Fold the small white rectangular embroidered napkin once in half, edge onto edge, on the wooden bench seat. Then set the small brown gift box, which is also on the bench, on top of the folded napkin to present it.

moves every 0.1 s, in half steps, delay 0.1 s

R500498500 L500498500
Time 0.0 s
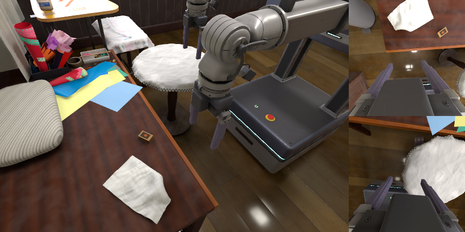C546 R521598429500600500450500586080e543535441 L521598327500600500450500586080e543535340

R500498497498500503500 L494498501499498502500
R497498490494498508500 L487498501495496504500
R494496484494498513500 L468496500490492508500
R492496480491498516500 L450496499485488511500
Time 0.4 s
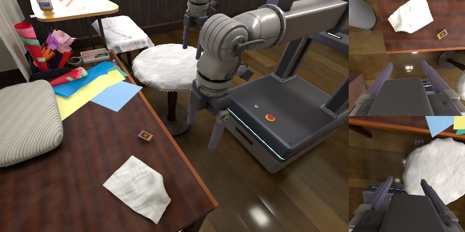C546 R520598427496600498449500586080e544535441 L519598327498600498448501585080e542535340

R492494477489496519500 L430492500480484515500
R491490471487496522500 L418488502476482520460
R489484468484496526500 L410482500474480523460
R489480463482494529500 L410478500474480526460
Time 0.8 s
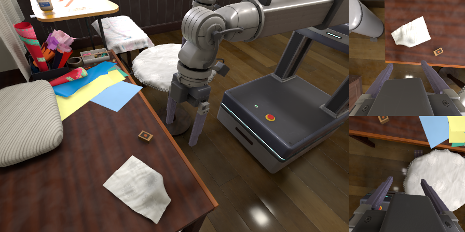C546 R518597422483598490447500585080e549535441 L505597327488598483438506578080e536535348

R490474462480494532500 L410474500474480526500
R491466460479494534500 L410470500476480527464
R494460459479494534500 L410466500478480528500
R496456461478494531500 L412462500478482528500
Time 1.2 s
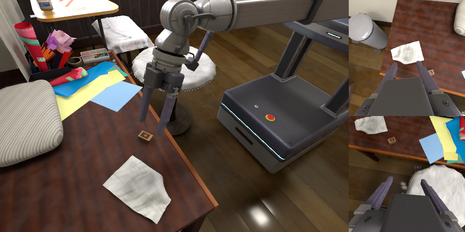C546 R516591414463590476444499583080e559535443 L486592327475590464426507567050e526535358

R498456464479494530500 L421462501480484525500
R501456471482496526500 L434466500485486521500
R503458475484496523500 L454474500489490516500
R504462481486496520500 L471480499492494511500
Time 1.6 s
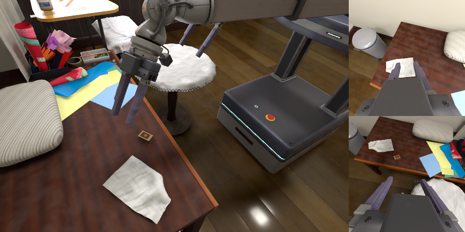C546 R516583407447576463441499581080e568535445 L471585327466580450419502558036e517535366

R504466483489496516500 L484488501
R505472486491498513500 L494494501
R504480491493498510500
R502488497
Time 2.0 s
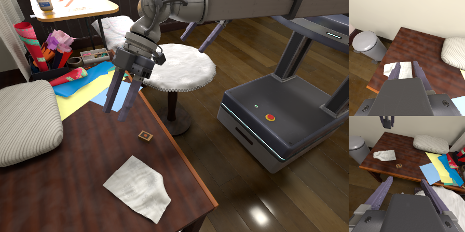C546 R516577404440567456440498580080e574535446 L468584327464577447418500557036e514535368

hold
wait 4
L501496498
hold
hold
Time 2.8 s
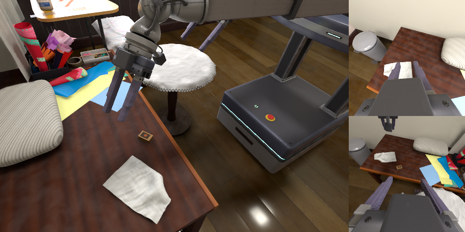C546 R516577404439566455439498580080e574535447 L468584327464577447418500557036e514535367

hold
L502498501500500500500
R500504500 L502502501
R500514500e500516500 L502512501e502516501
R502526501e500528500 L500526500e500528500
R503536500e500538500 L500538500e501538498
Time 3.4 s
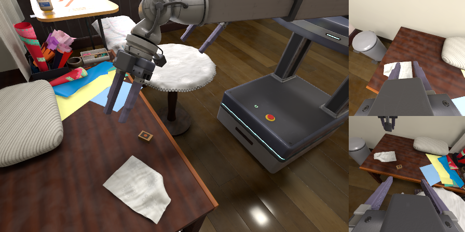C546 R516579404440566456439498580080e574536446 L468585327464577447418500557036e514536367

R501546498e498544499 L500546500e500544497
R500556500e495548497 L501556498e499548494
R500558500e495548497 L500558500e497548493
R500556500e497548498 L502556501e498548496
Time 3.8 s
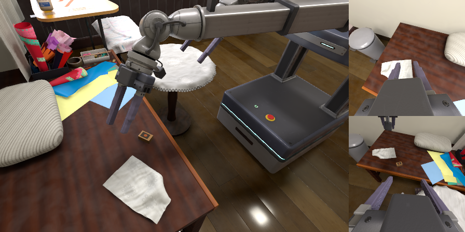C546 R516589404440567456439498580080e574545446 L468595327464578448418500557036e514545367

R502552501e498546499 L502552501e500546500
R502550501e500546500 L502550501e502546501
R502552501e498546499 L500552500e500546500
R500552500e498546499 L500552500e500546500
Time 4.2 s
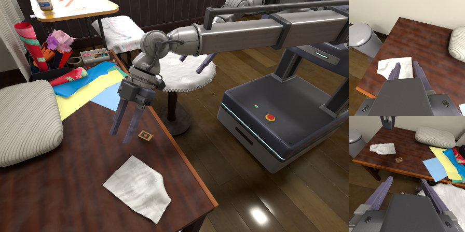C546 R516599404440567456439498580080e574555446 L468606327465578448418500557036e514555367

R500552500e498548499 L500552500e501548498
R500550500e500548500 L502550501e503548500
R500552500e500546500 L502552501e501546498
R502550501e500546500 L500550500e500546500
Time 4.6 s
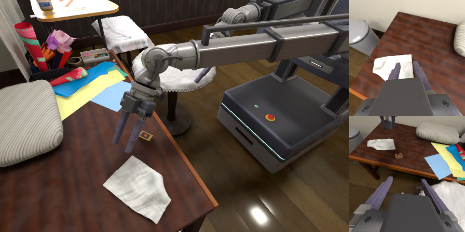C546 R516609404440567456439498580080e574565446 L468616327465578448418500557036e514565367

R502550501e500546500 L500550500e500546500
R502552501e500546500 L500552500e501546498
R500552500e498548499 L502552501e501548498
R500550500e498548499 L500552500e501548498
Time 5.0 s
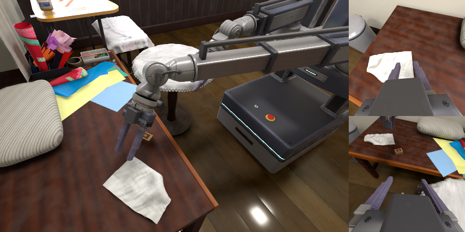C546 R516619404440567456439498580080e574575446 L468626327465578448418500557036e514575367

R501548498e500548500 L500548500e502548501
R501542498e503546502 L500542500e505546503
R500530500e503538502 L502530501e507538505
R500518500e503522502 L502518501e503522502
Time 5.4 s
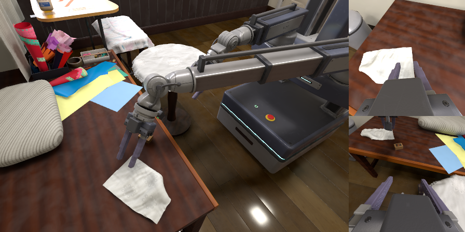C546 R516628404440566456439498580080e574585446 L468635327464577447418500557036e514585367

hold
hold
R502496501
hold
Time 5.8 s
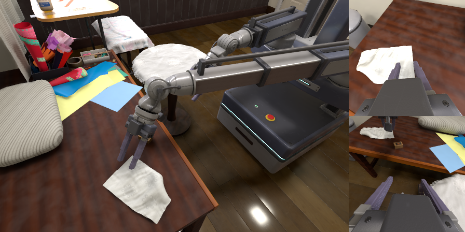C546 R516630404439566455439498580080e574588446 L468636327464577447418500557036e514588368

hold
L496502488503500500500
L490508479508502496500
L490520476514502490500
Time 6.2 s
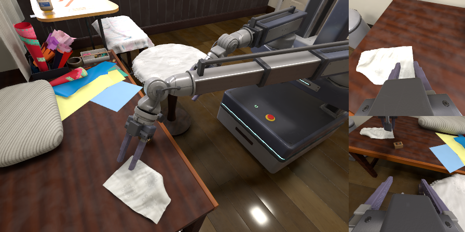C546 R516630404439566455439498580080e575588446 L467637325464578448418500557036e514588367

R500498500 L491526484519502487500
L495524489519500487500
L498520496515500489500
L502512501510500492500
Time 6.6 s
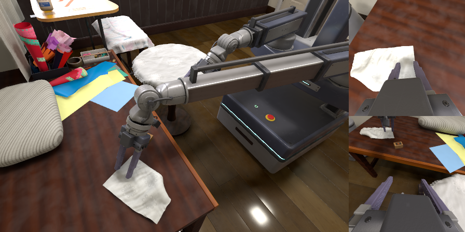C546 R516630404439566455439498580080e574588446 L466642322471586458418500557036e508588358

L502506501508500496500
L502502501504500498500
hold
L500500500
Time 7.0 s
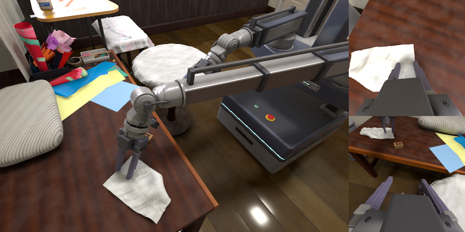C546 R516629404439566455439498580080e574588446 L466643323473588462418500558036e506588355

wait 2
L500500500500500500490
L499500502500500500490
L499500502500500500490
hold
L499500502500500500490
L500500500500500500490
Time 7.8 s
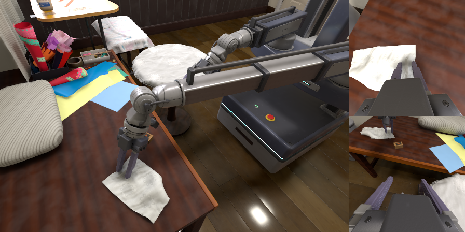C546 R516629404439566455439498580080e575588446 L466643323473588462418500558024e506588355

L500500500500500500490
L500500500500500500492
L498500499500500500493
hold
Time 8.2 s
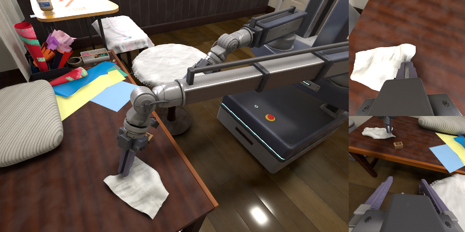C546 R516629404439566455439498580080e574588446 L466643323473588462418500558005e506588355

L500500500500500500495
hold
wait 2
L499494502498500503500
L497490505492504504500
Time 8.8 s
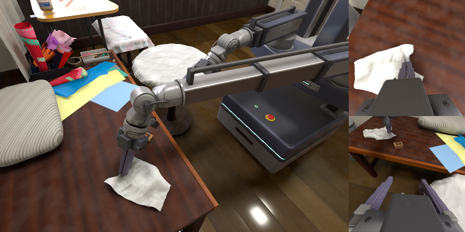C546 R516629404439566455439498580080e575588446 L466643323473588462418500558002e506588355

L490488515488514499500
L486490524485522490500
L483492527484528484500
L483494525485532482500
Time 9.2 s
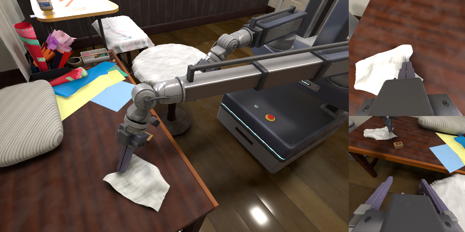C546 R516630404439566455439498580080e574588446 L464642326471586458424505564002e506588360

L482494526488534486500
L479494530489536488500
L480494532491536491500
L481496528495534497500
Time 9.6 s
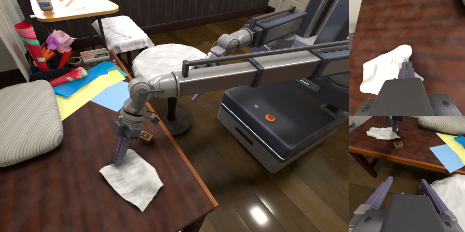C546 R516630404439566455439498580080e575588446 L460642331470585457442520579002e503588365

L484496523499528502500
L490496515500518503500
L495496507499510502500
L500498503500504500500
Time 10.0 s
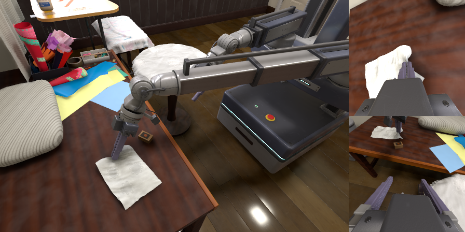C546 R516630404439566455439498580080e575588446 L456641336462584462459522588002e504588367

hold
hold
hold
L500496500502498504500
L501496498507496507500
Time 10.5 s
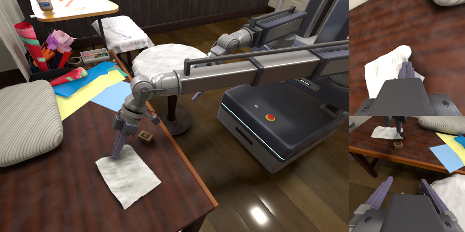C546 R516630404439566455439498580080e574588446 L456641336462584462460522589002e504588367

L502496497514492515500
L503494495522490520500
L503492495527490524500
L505490496529490525500
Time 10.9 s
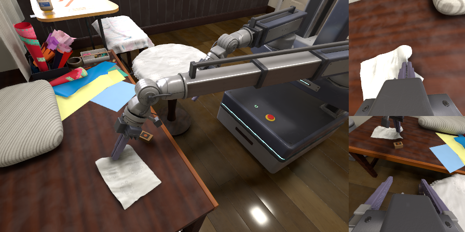C546 R516630404439566455439498580080e575588446 L457641335454584470453507588002e508588363

L506488495530490523500
L506488495532492520500
L506488492533492518500
L507486490535494517500
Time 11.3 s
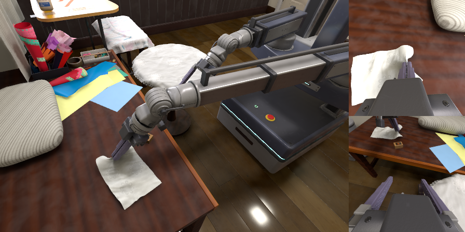C546 R516630404439566455439498580080e574588446 L458639334443581484449480583002e516588355

L510484485537494516500
L514480483537494514500
L521478473536494515500
L527476468532496513500
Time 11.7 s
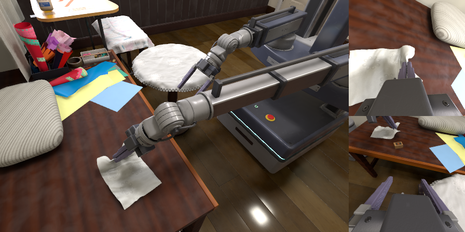C546 R516630404439566455439498580080e574588446 L460636331435576501448455573002e522588343

L526478467525498510500
L519484477517498507500
L511490488
L505494496503500502500
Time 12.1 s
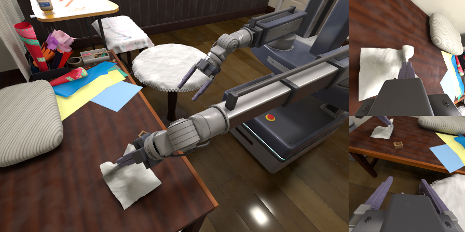C546 R516630404439566455439498580080e574588446 L465633325430571512450440563002e529588331

hold
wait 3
L499498502
hold
L499498502
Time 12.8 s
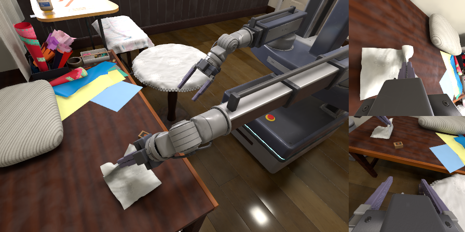C546 R516630404439566455439498580080e575588446 L465632325430570513451440563002e530588330

hold
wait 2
L509500491498500499500
L517502483497498498500
L532506469493496495500
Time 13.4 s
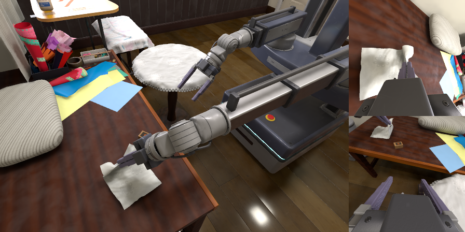C546 R516630404439566455439498580080e575588446 L465633325430571512450440563002e530588330

L540510457487494494500
L537514460478494490500
L528518471470496487500
L518520481465496483500
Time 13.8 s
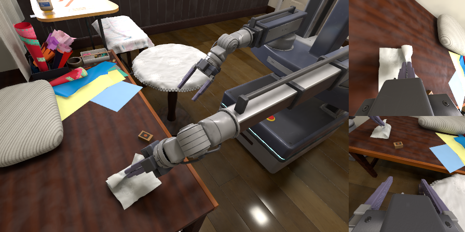C546 R516630404439566455439498580080e574588446 L472635317433574504446448566002e535588329

L514518483465496480500
L511518488467498477500
L509516491468500475500
L506512492471500475500
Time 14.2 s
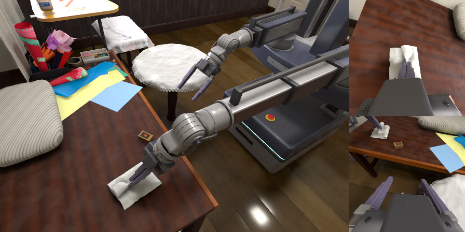C546 R516630404439566455439498580080e575588446 L475639314444581484439473575002e532588336

L502510497476500476500
L502506497482500480500
L501502498488500486540
L503500500495500494540
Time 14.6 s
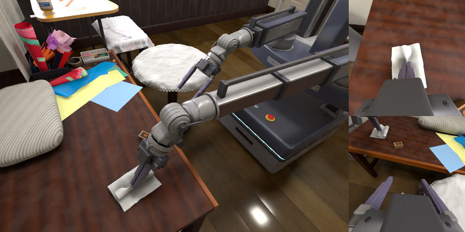C546 R516630404439566455439498580080e575588446 L476642313457585470437496578002e525588343

L503498500500500497540
L503498500500500500540
L501498498500500500540
L500498500500500500538
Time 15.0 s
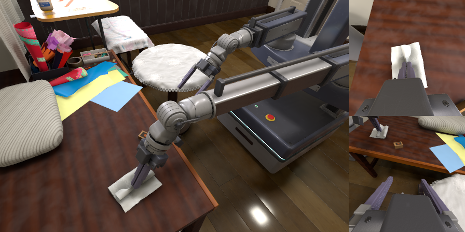C546 R516630404439566455439498580080e575588446 L476642313460586468437500578006e524588344

hold
hold
L501498498
L505496493
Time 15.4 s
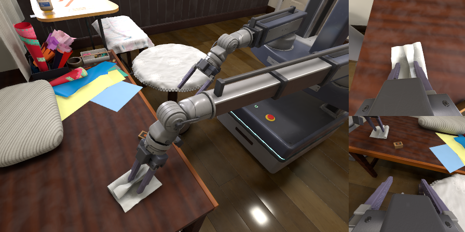C546 R516630404439566455439498580080e574588446 L476642313460586468437500578042e524588344

L511496488
L520496478
L528496466
L533496460
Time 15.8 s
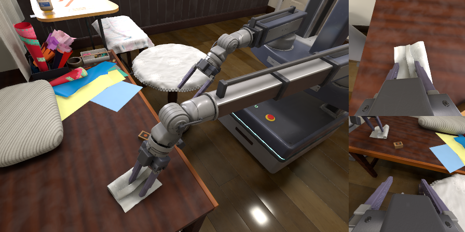C546 R516630404439566455439498580080e575588446 L478642310460586468437500578044e526588342

L533496460
L534496458
L533494460499500502500
L527484468491500509500
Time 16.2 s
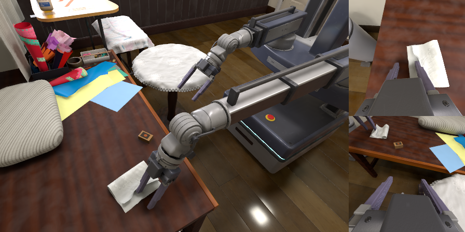C546 R516630404439566455439498580080e574588446 L485642302460586468437500578044e532588335

L519474479487500515500
L510474490487500515500
L505480493490500510500
L501488498
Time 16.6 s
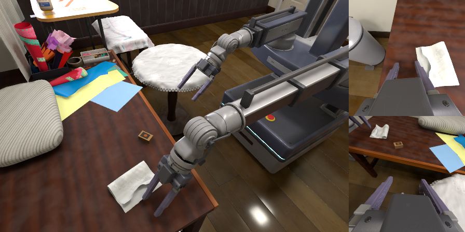C546 R516630404439566455439498580080e574588446 L489638297453580462437500578044e540588334

hold
hold
hold
L492494511499500502470
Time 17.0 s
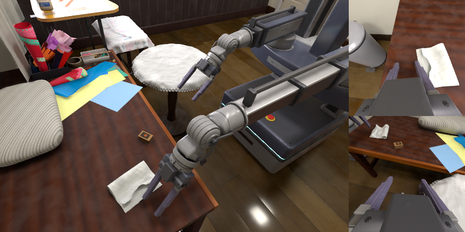C546 R516630404439566455439498580080e575588446 L489637297452578460437500578044e541588334

L481490523497500505500
L465490544
L453494557
L449496562
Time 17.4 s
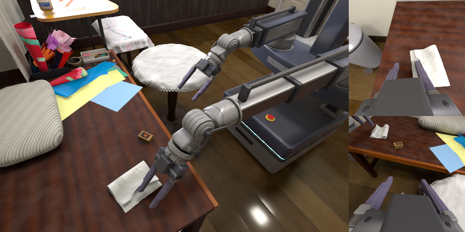C546 R516630404439566455439498580080e575588446 L484636303450576459437500578043e539588339

L454496558
L466496545
L478498528
L489498512
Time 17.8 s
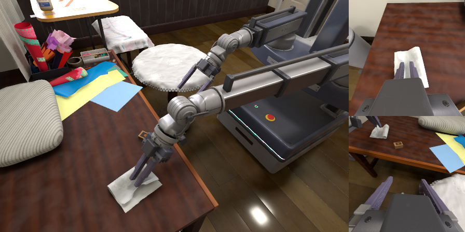C546 R516630404439566455439498580080e575588446 L476636313450576459437500578014e530588349

hold
hold
hold
R500494500 L503492500
R500484500e500486500 L502482501e502486501
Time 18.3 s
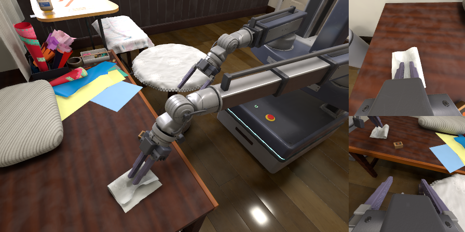C546 R516630404439566455439498580080e574588446 L475636314450576459437500578014e529588350

R500472500e500476500 L500472500e502476501
R502472501e502476501 L500472500e500476500
hold
hold
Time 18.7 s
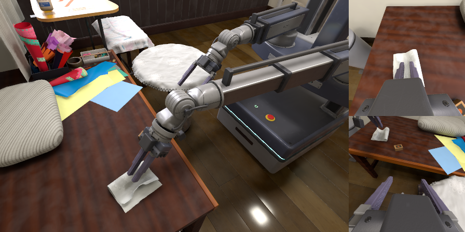C546 R516625404439566455439498580080e574584446 L475632314450576459437500578014e529584350

hold
hold
L500498500500500500486
R500498500 L499504502502500497500
L498512503507500493500
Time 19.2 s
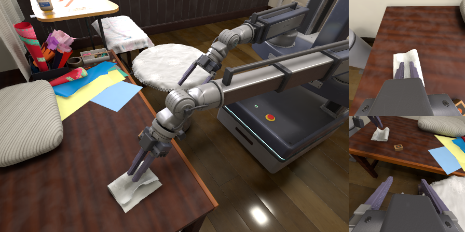C546 R516625404439566455439498580080e575584447 L475632314450576459437500578014e529584350

L496526502514500483500
L496536502520500475500
L497540500523500470500
L503536500525500471500
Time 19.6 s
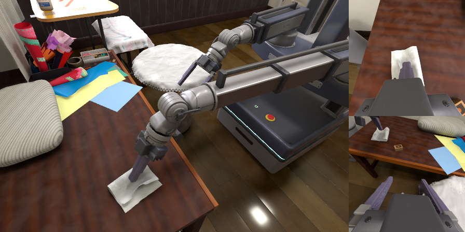C546 R516625404439566455439498580080e574584446 L474637314458584466437500578000e523584346

L511524488519500477500
L517514480512500486500
L518504481505500493500
L515500486
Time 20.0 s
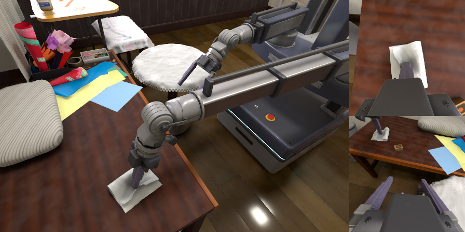C546 R516625404440566455439498580080e574584446 L476643312473594478437500578000e515584337

L507498493500500500500
hold
hold
hold
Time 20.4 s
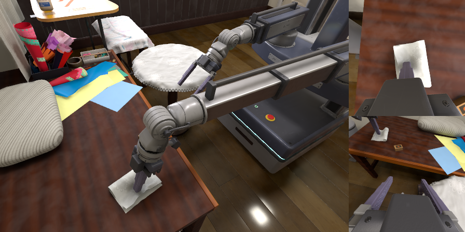C546 R516625404439566455439498580080e574584446 L478643310474594479437500578000e517584335

L501502498502500497500
L503504495505500493500
L503502495505500493500
hold
L502498501
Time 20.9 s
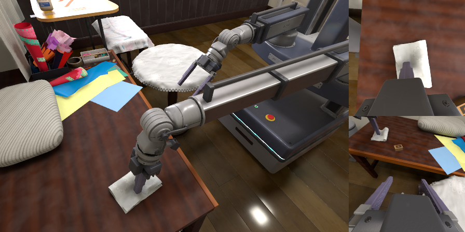C546 R516625404439566455439498580080e574584446 L478644310477595481437500578000e515584333

hold
hold
hold
L501500498501500498500
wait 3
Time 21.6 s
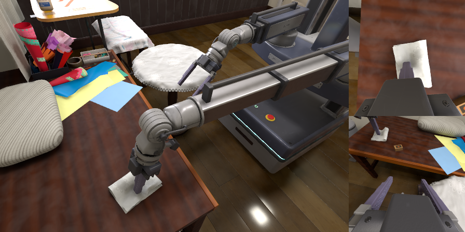C546 R516625404439566455439498580080e574584446 L478644310478596482437500578000e514584333

hold
L503496500498500503500
L503492500494500508500
L503484500487500515500
L500476500482500522500
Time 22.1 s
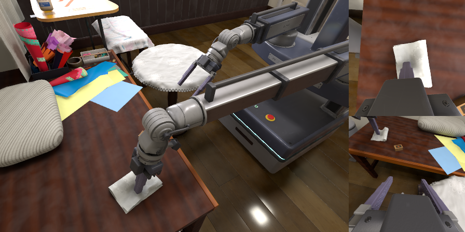C546 R516625404439566455439498580080e574584446 L478643309474594479437500578000e516584334

L499468502480500525500
L498466503481500523500
L498472503485500519500
L499480502489500512500
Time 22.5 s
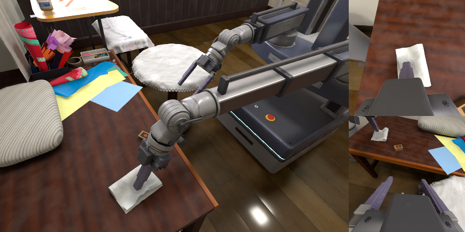C546 R516625404439566455439498580080e574584446 L478638310460586467437500578000e525584341

L500488500
L500494500498500503500
hold
hold
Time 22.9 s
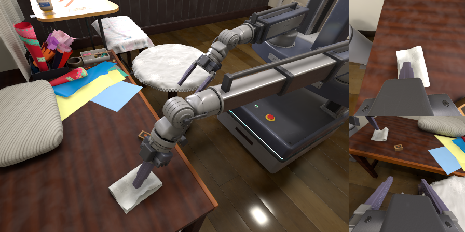C546 R516625404439566455439498580080e574584446 L478636310456583465437500578000e528584343

R494498508500502500500 L501498516500496500540
R486498520500504500500 L503496534499492502540
R478498531500508500500 L504494564499484502540
R475498539500510500500 L505494587499478502540
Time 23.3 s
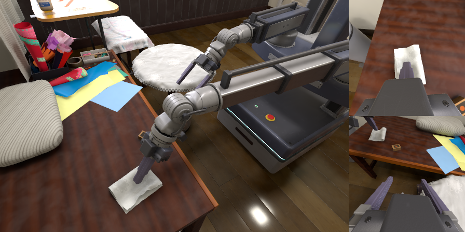C546 R514625406439566457441498581080e574584447 L478636314457582463434500575000e528584347

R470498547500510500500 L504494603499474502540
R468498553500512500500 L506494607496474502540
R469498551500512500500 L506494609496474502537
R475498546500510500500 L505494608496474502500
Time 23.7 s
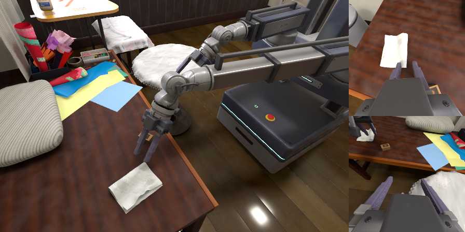C546 R508625416436566461447498585080e571584452 L479635335464581454422500563036e526584368

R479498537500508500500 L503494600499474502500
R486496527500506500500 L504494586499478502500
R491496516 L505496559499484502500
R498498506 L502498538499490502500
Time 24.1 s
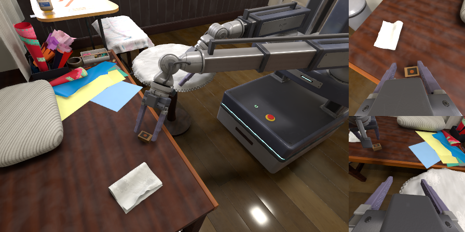C546 R504625423434566464452499588080e568584456 L480634354471580448413500549059e523584390

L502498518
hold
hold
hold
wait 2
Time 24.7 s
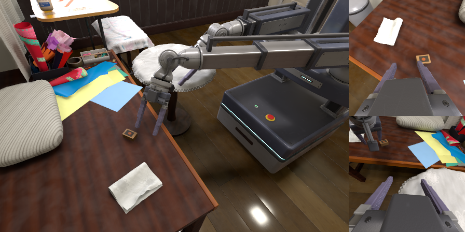C546 R504625423434566465452499588080e568584457 L480634358472580446411500546059e523584395

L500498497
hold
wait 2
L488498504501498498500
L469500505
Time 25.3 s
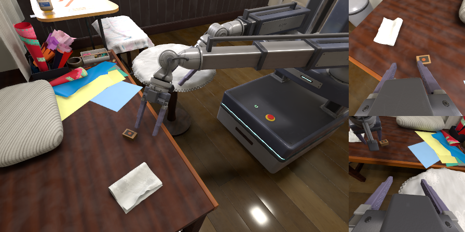C546 R504625423434566465452499588080e568584457 L480634357472580446411500546059e523584395

L442506510505496496500
L426512514511494495500
L439524514519494491500
L471532507525496488500
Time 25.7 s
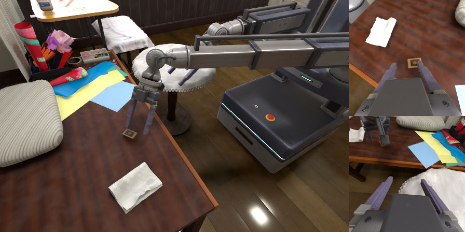C546 R504625423434566465452499588080e568584457 L470635359475582449410500544059e510584395

L492532501528500488500
L497526500527500490500
L501516498520500492500
L501510498512500494500
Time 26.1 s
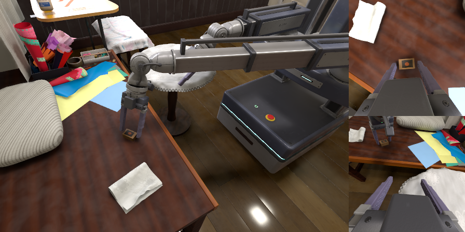C546 R504625423434566465452499588080e568584457 L466642360483592465409500542059e501584387

hold
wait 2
L502498501500500500497
hold
L500498500
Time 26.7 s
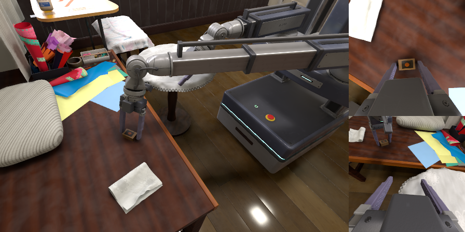C546 R504625423434566465452499588080e568584457 L466643360486594470409501542059e499584384

hold
hold
L500498500499500502497
hold
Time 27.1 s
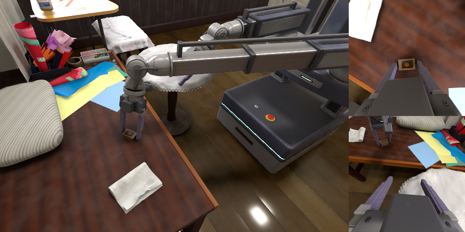C546 R504625423434566465452499588080e568584457 L466643360486594470409501542053e499584384

L502498501500500500497
hold
L501500498500500500497
hold
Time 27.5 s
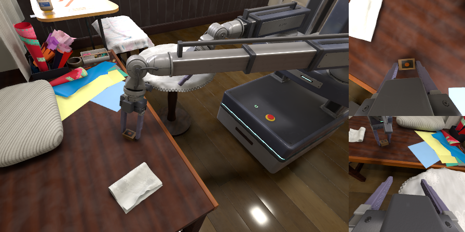C546 R504625423434566465452499588080e568584457 L466643360486594470409500542047e499584384

L500498500500500500497
hold
L500498500499500502497
hold
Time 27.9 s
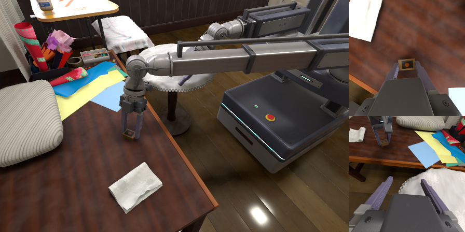C546 R504625423434566465452499588080e568584457 L466643360486594470409500542045e499584384

L502498501500500500497
L502498501499500502500
L500494500496500502500
L501490498489500505500
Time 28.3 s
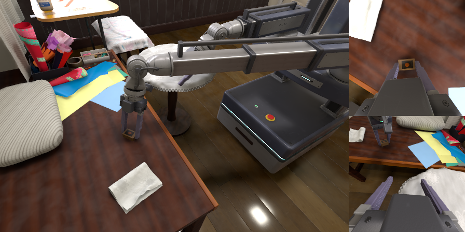C546 R504625423434566465452499588080e568584457 L466643360485594469409500542045e499584384

L500482500481500509497
L502476501478500511500
L502472501475500512500
L501474498479500510500
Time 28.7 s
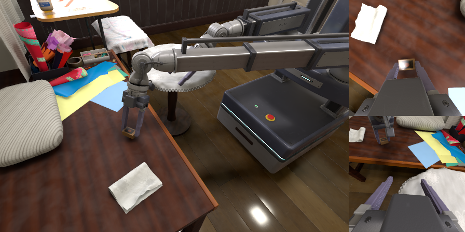C546 R504625423434566465452499588080e568584457 L466639360480589458409500542045e503584390

L500480500485500507500
L500488500491500506500
L500492500
L500496500497500500500
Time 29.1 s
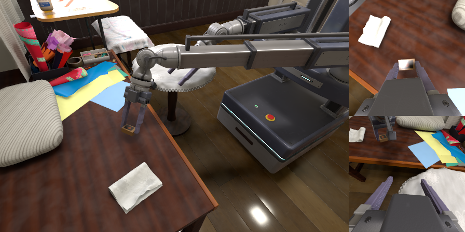C546 R504625423434566465452499588080e568584457 L466636360476583450409500542045e505584395

hold
hold
L504496488499504502500
L507494473496510502500
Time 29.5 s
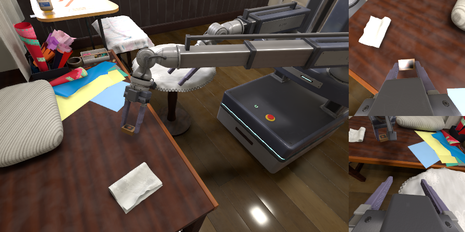C546 R504625423434566465452499588080e568584457 L466636360476583449409500542045e505584395

L513488446492518504500
L516486425491526506500
L521488407492532504500
L521492400495532504500
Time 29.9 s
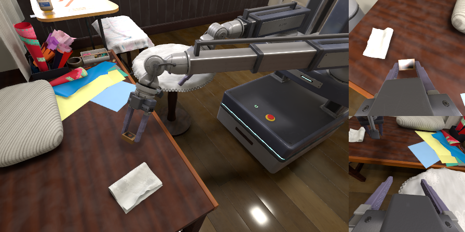C546 R504625423434566465452499588080e568584457 L468634348467580450416500555045e512584387

L522498396499530502500
L521504397503528500500
L519510399506526495500
L519516403509524491500
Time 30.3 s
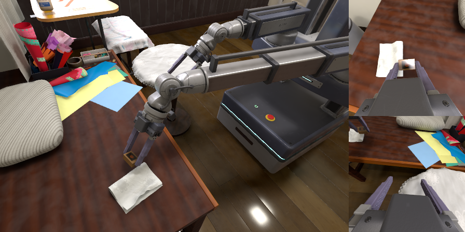C546 R504625423434566465452499588080e568584457 L473634327457580458430500571045e522584365

L516524428514516483500
L510530458518508478500
L504528481518502478500
L503522492515500481500
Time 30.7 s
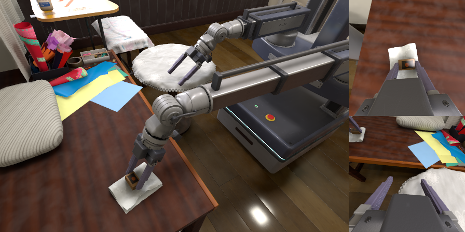C546 R504625423434566465452499588080e568584457 L475640314464589471437500578045e521584344

L501514498509500487500
L500508500506500492500
hold
L503500500501498498500
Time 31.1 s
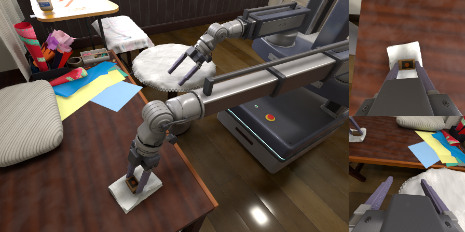C546 R504625423434566465452499588080e568584457 L475642314472593478437500578045e516584339

hold
L500498500500500500500
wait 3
L500498500500500500512
L498498499
hold
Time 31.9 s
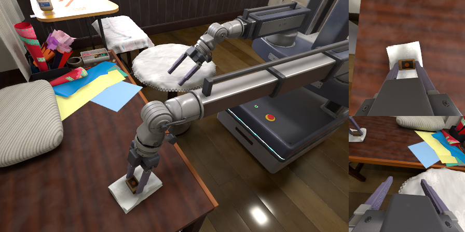C546 R504625423434566465452499588080e568584457 L475643314473594478437500578045e515584339

hold
hold
hold
hold
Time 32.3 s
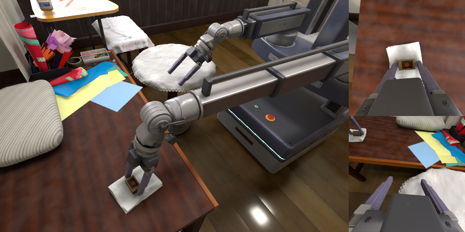C546 R504625423434566465452499588080e568584457 L475643314473594478437500578056e515584338

L500498500499500502500
L500494500497500505500
L502490501493500510524
L503480502487500515500
L503470502481500523500
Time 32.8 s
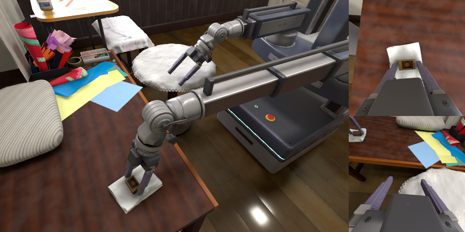C546 R504625423434566465452499588080e568584457 L475642313470592476437500578057e516584340

L507462505479500527500
L513456506478500528500
L524450512475500529500
L535446520475500529500
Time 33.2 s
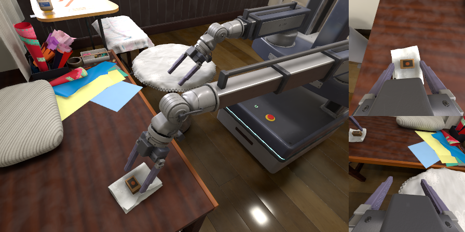C546 R504625423434566465452499588080e568584457 L476635314455582464437500578076e527584347

L546444525478500528500
L550446526479500527500
L542456520483500520500
L529470515488500514500
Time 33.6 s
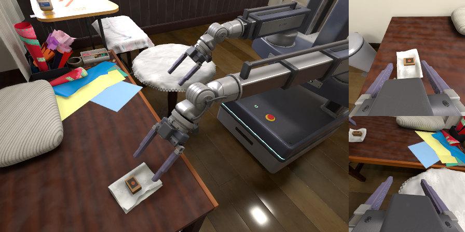C546 R504625423434566465452499588080e568584457 L485625319441565452437500578080e545584359

L514484508
hold
hold
hold
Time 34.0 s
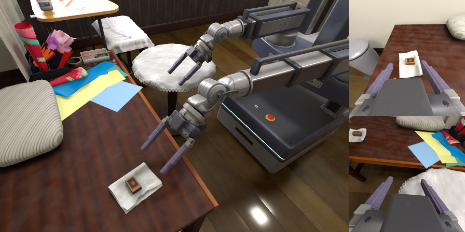C546 R504625423434566465452499588080e568584457 L489621321437559449437500578080e551584363

hold
hold
hold
hold
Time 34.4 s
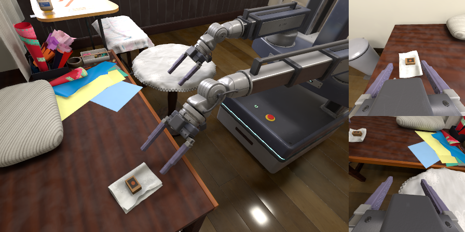C546 R504625423434566465452499588080e568584457 L489621321437559449437500578080e551584363

hold
hold
hold
hold
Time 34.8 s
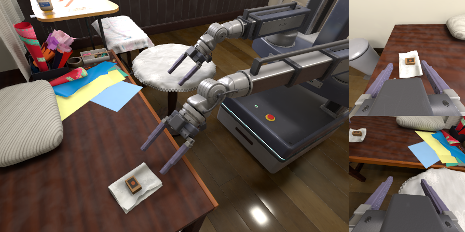C546 R504625423434566465452499588080e568584457 L489621321437559449437500578080e551584363

done
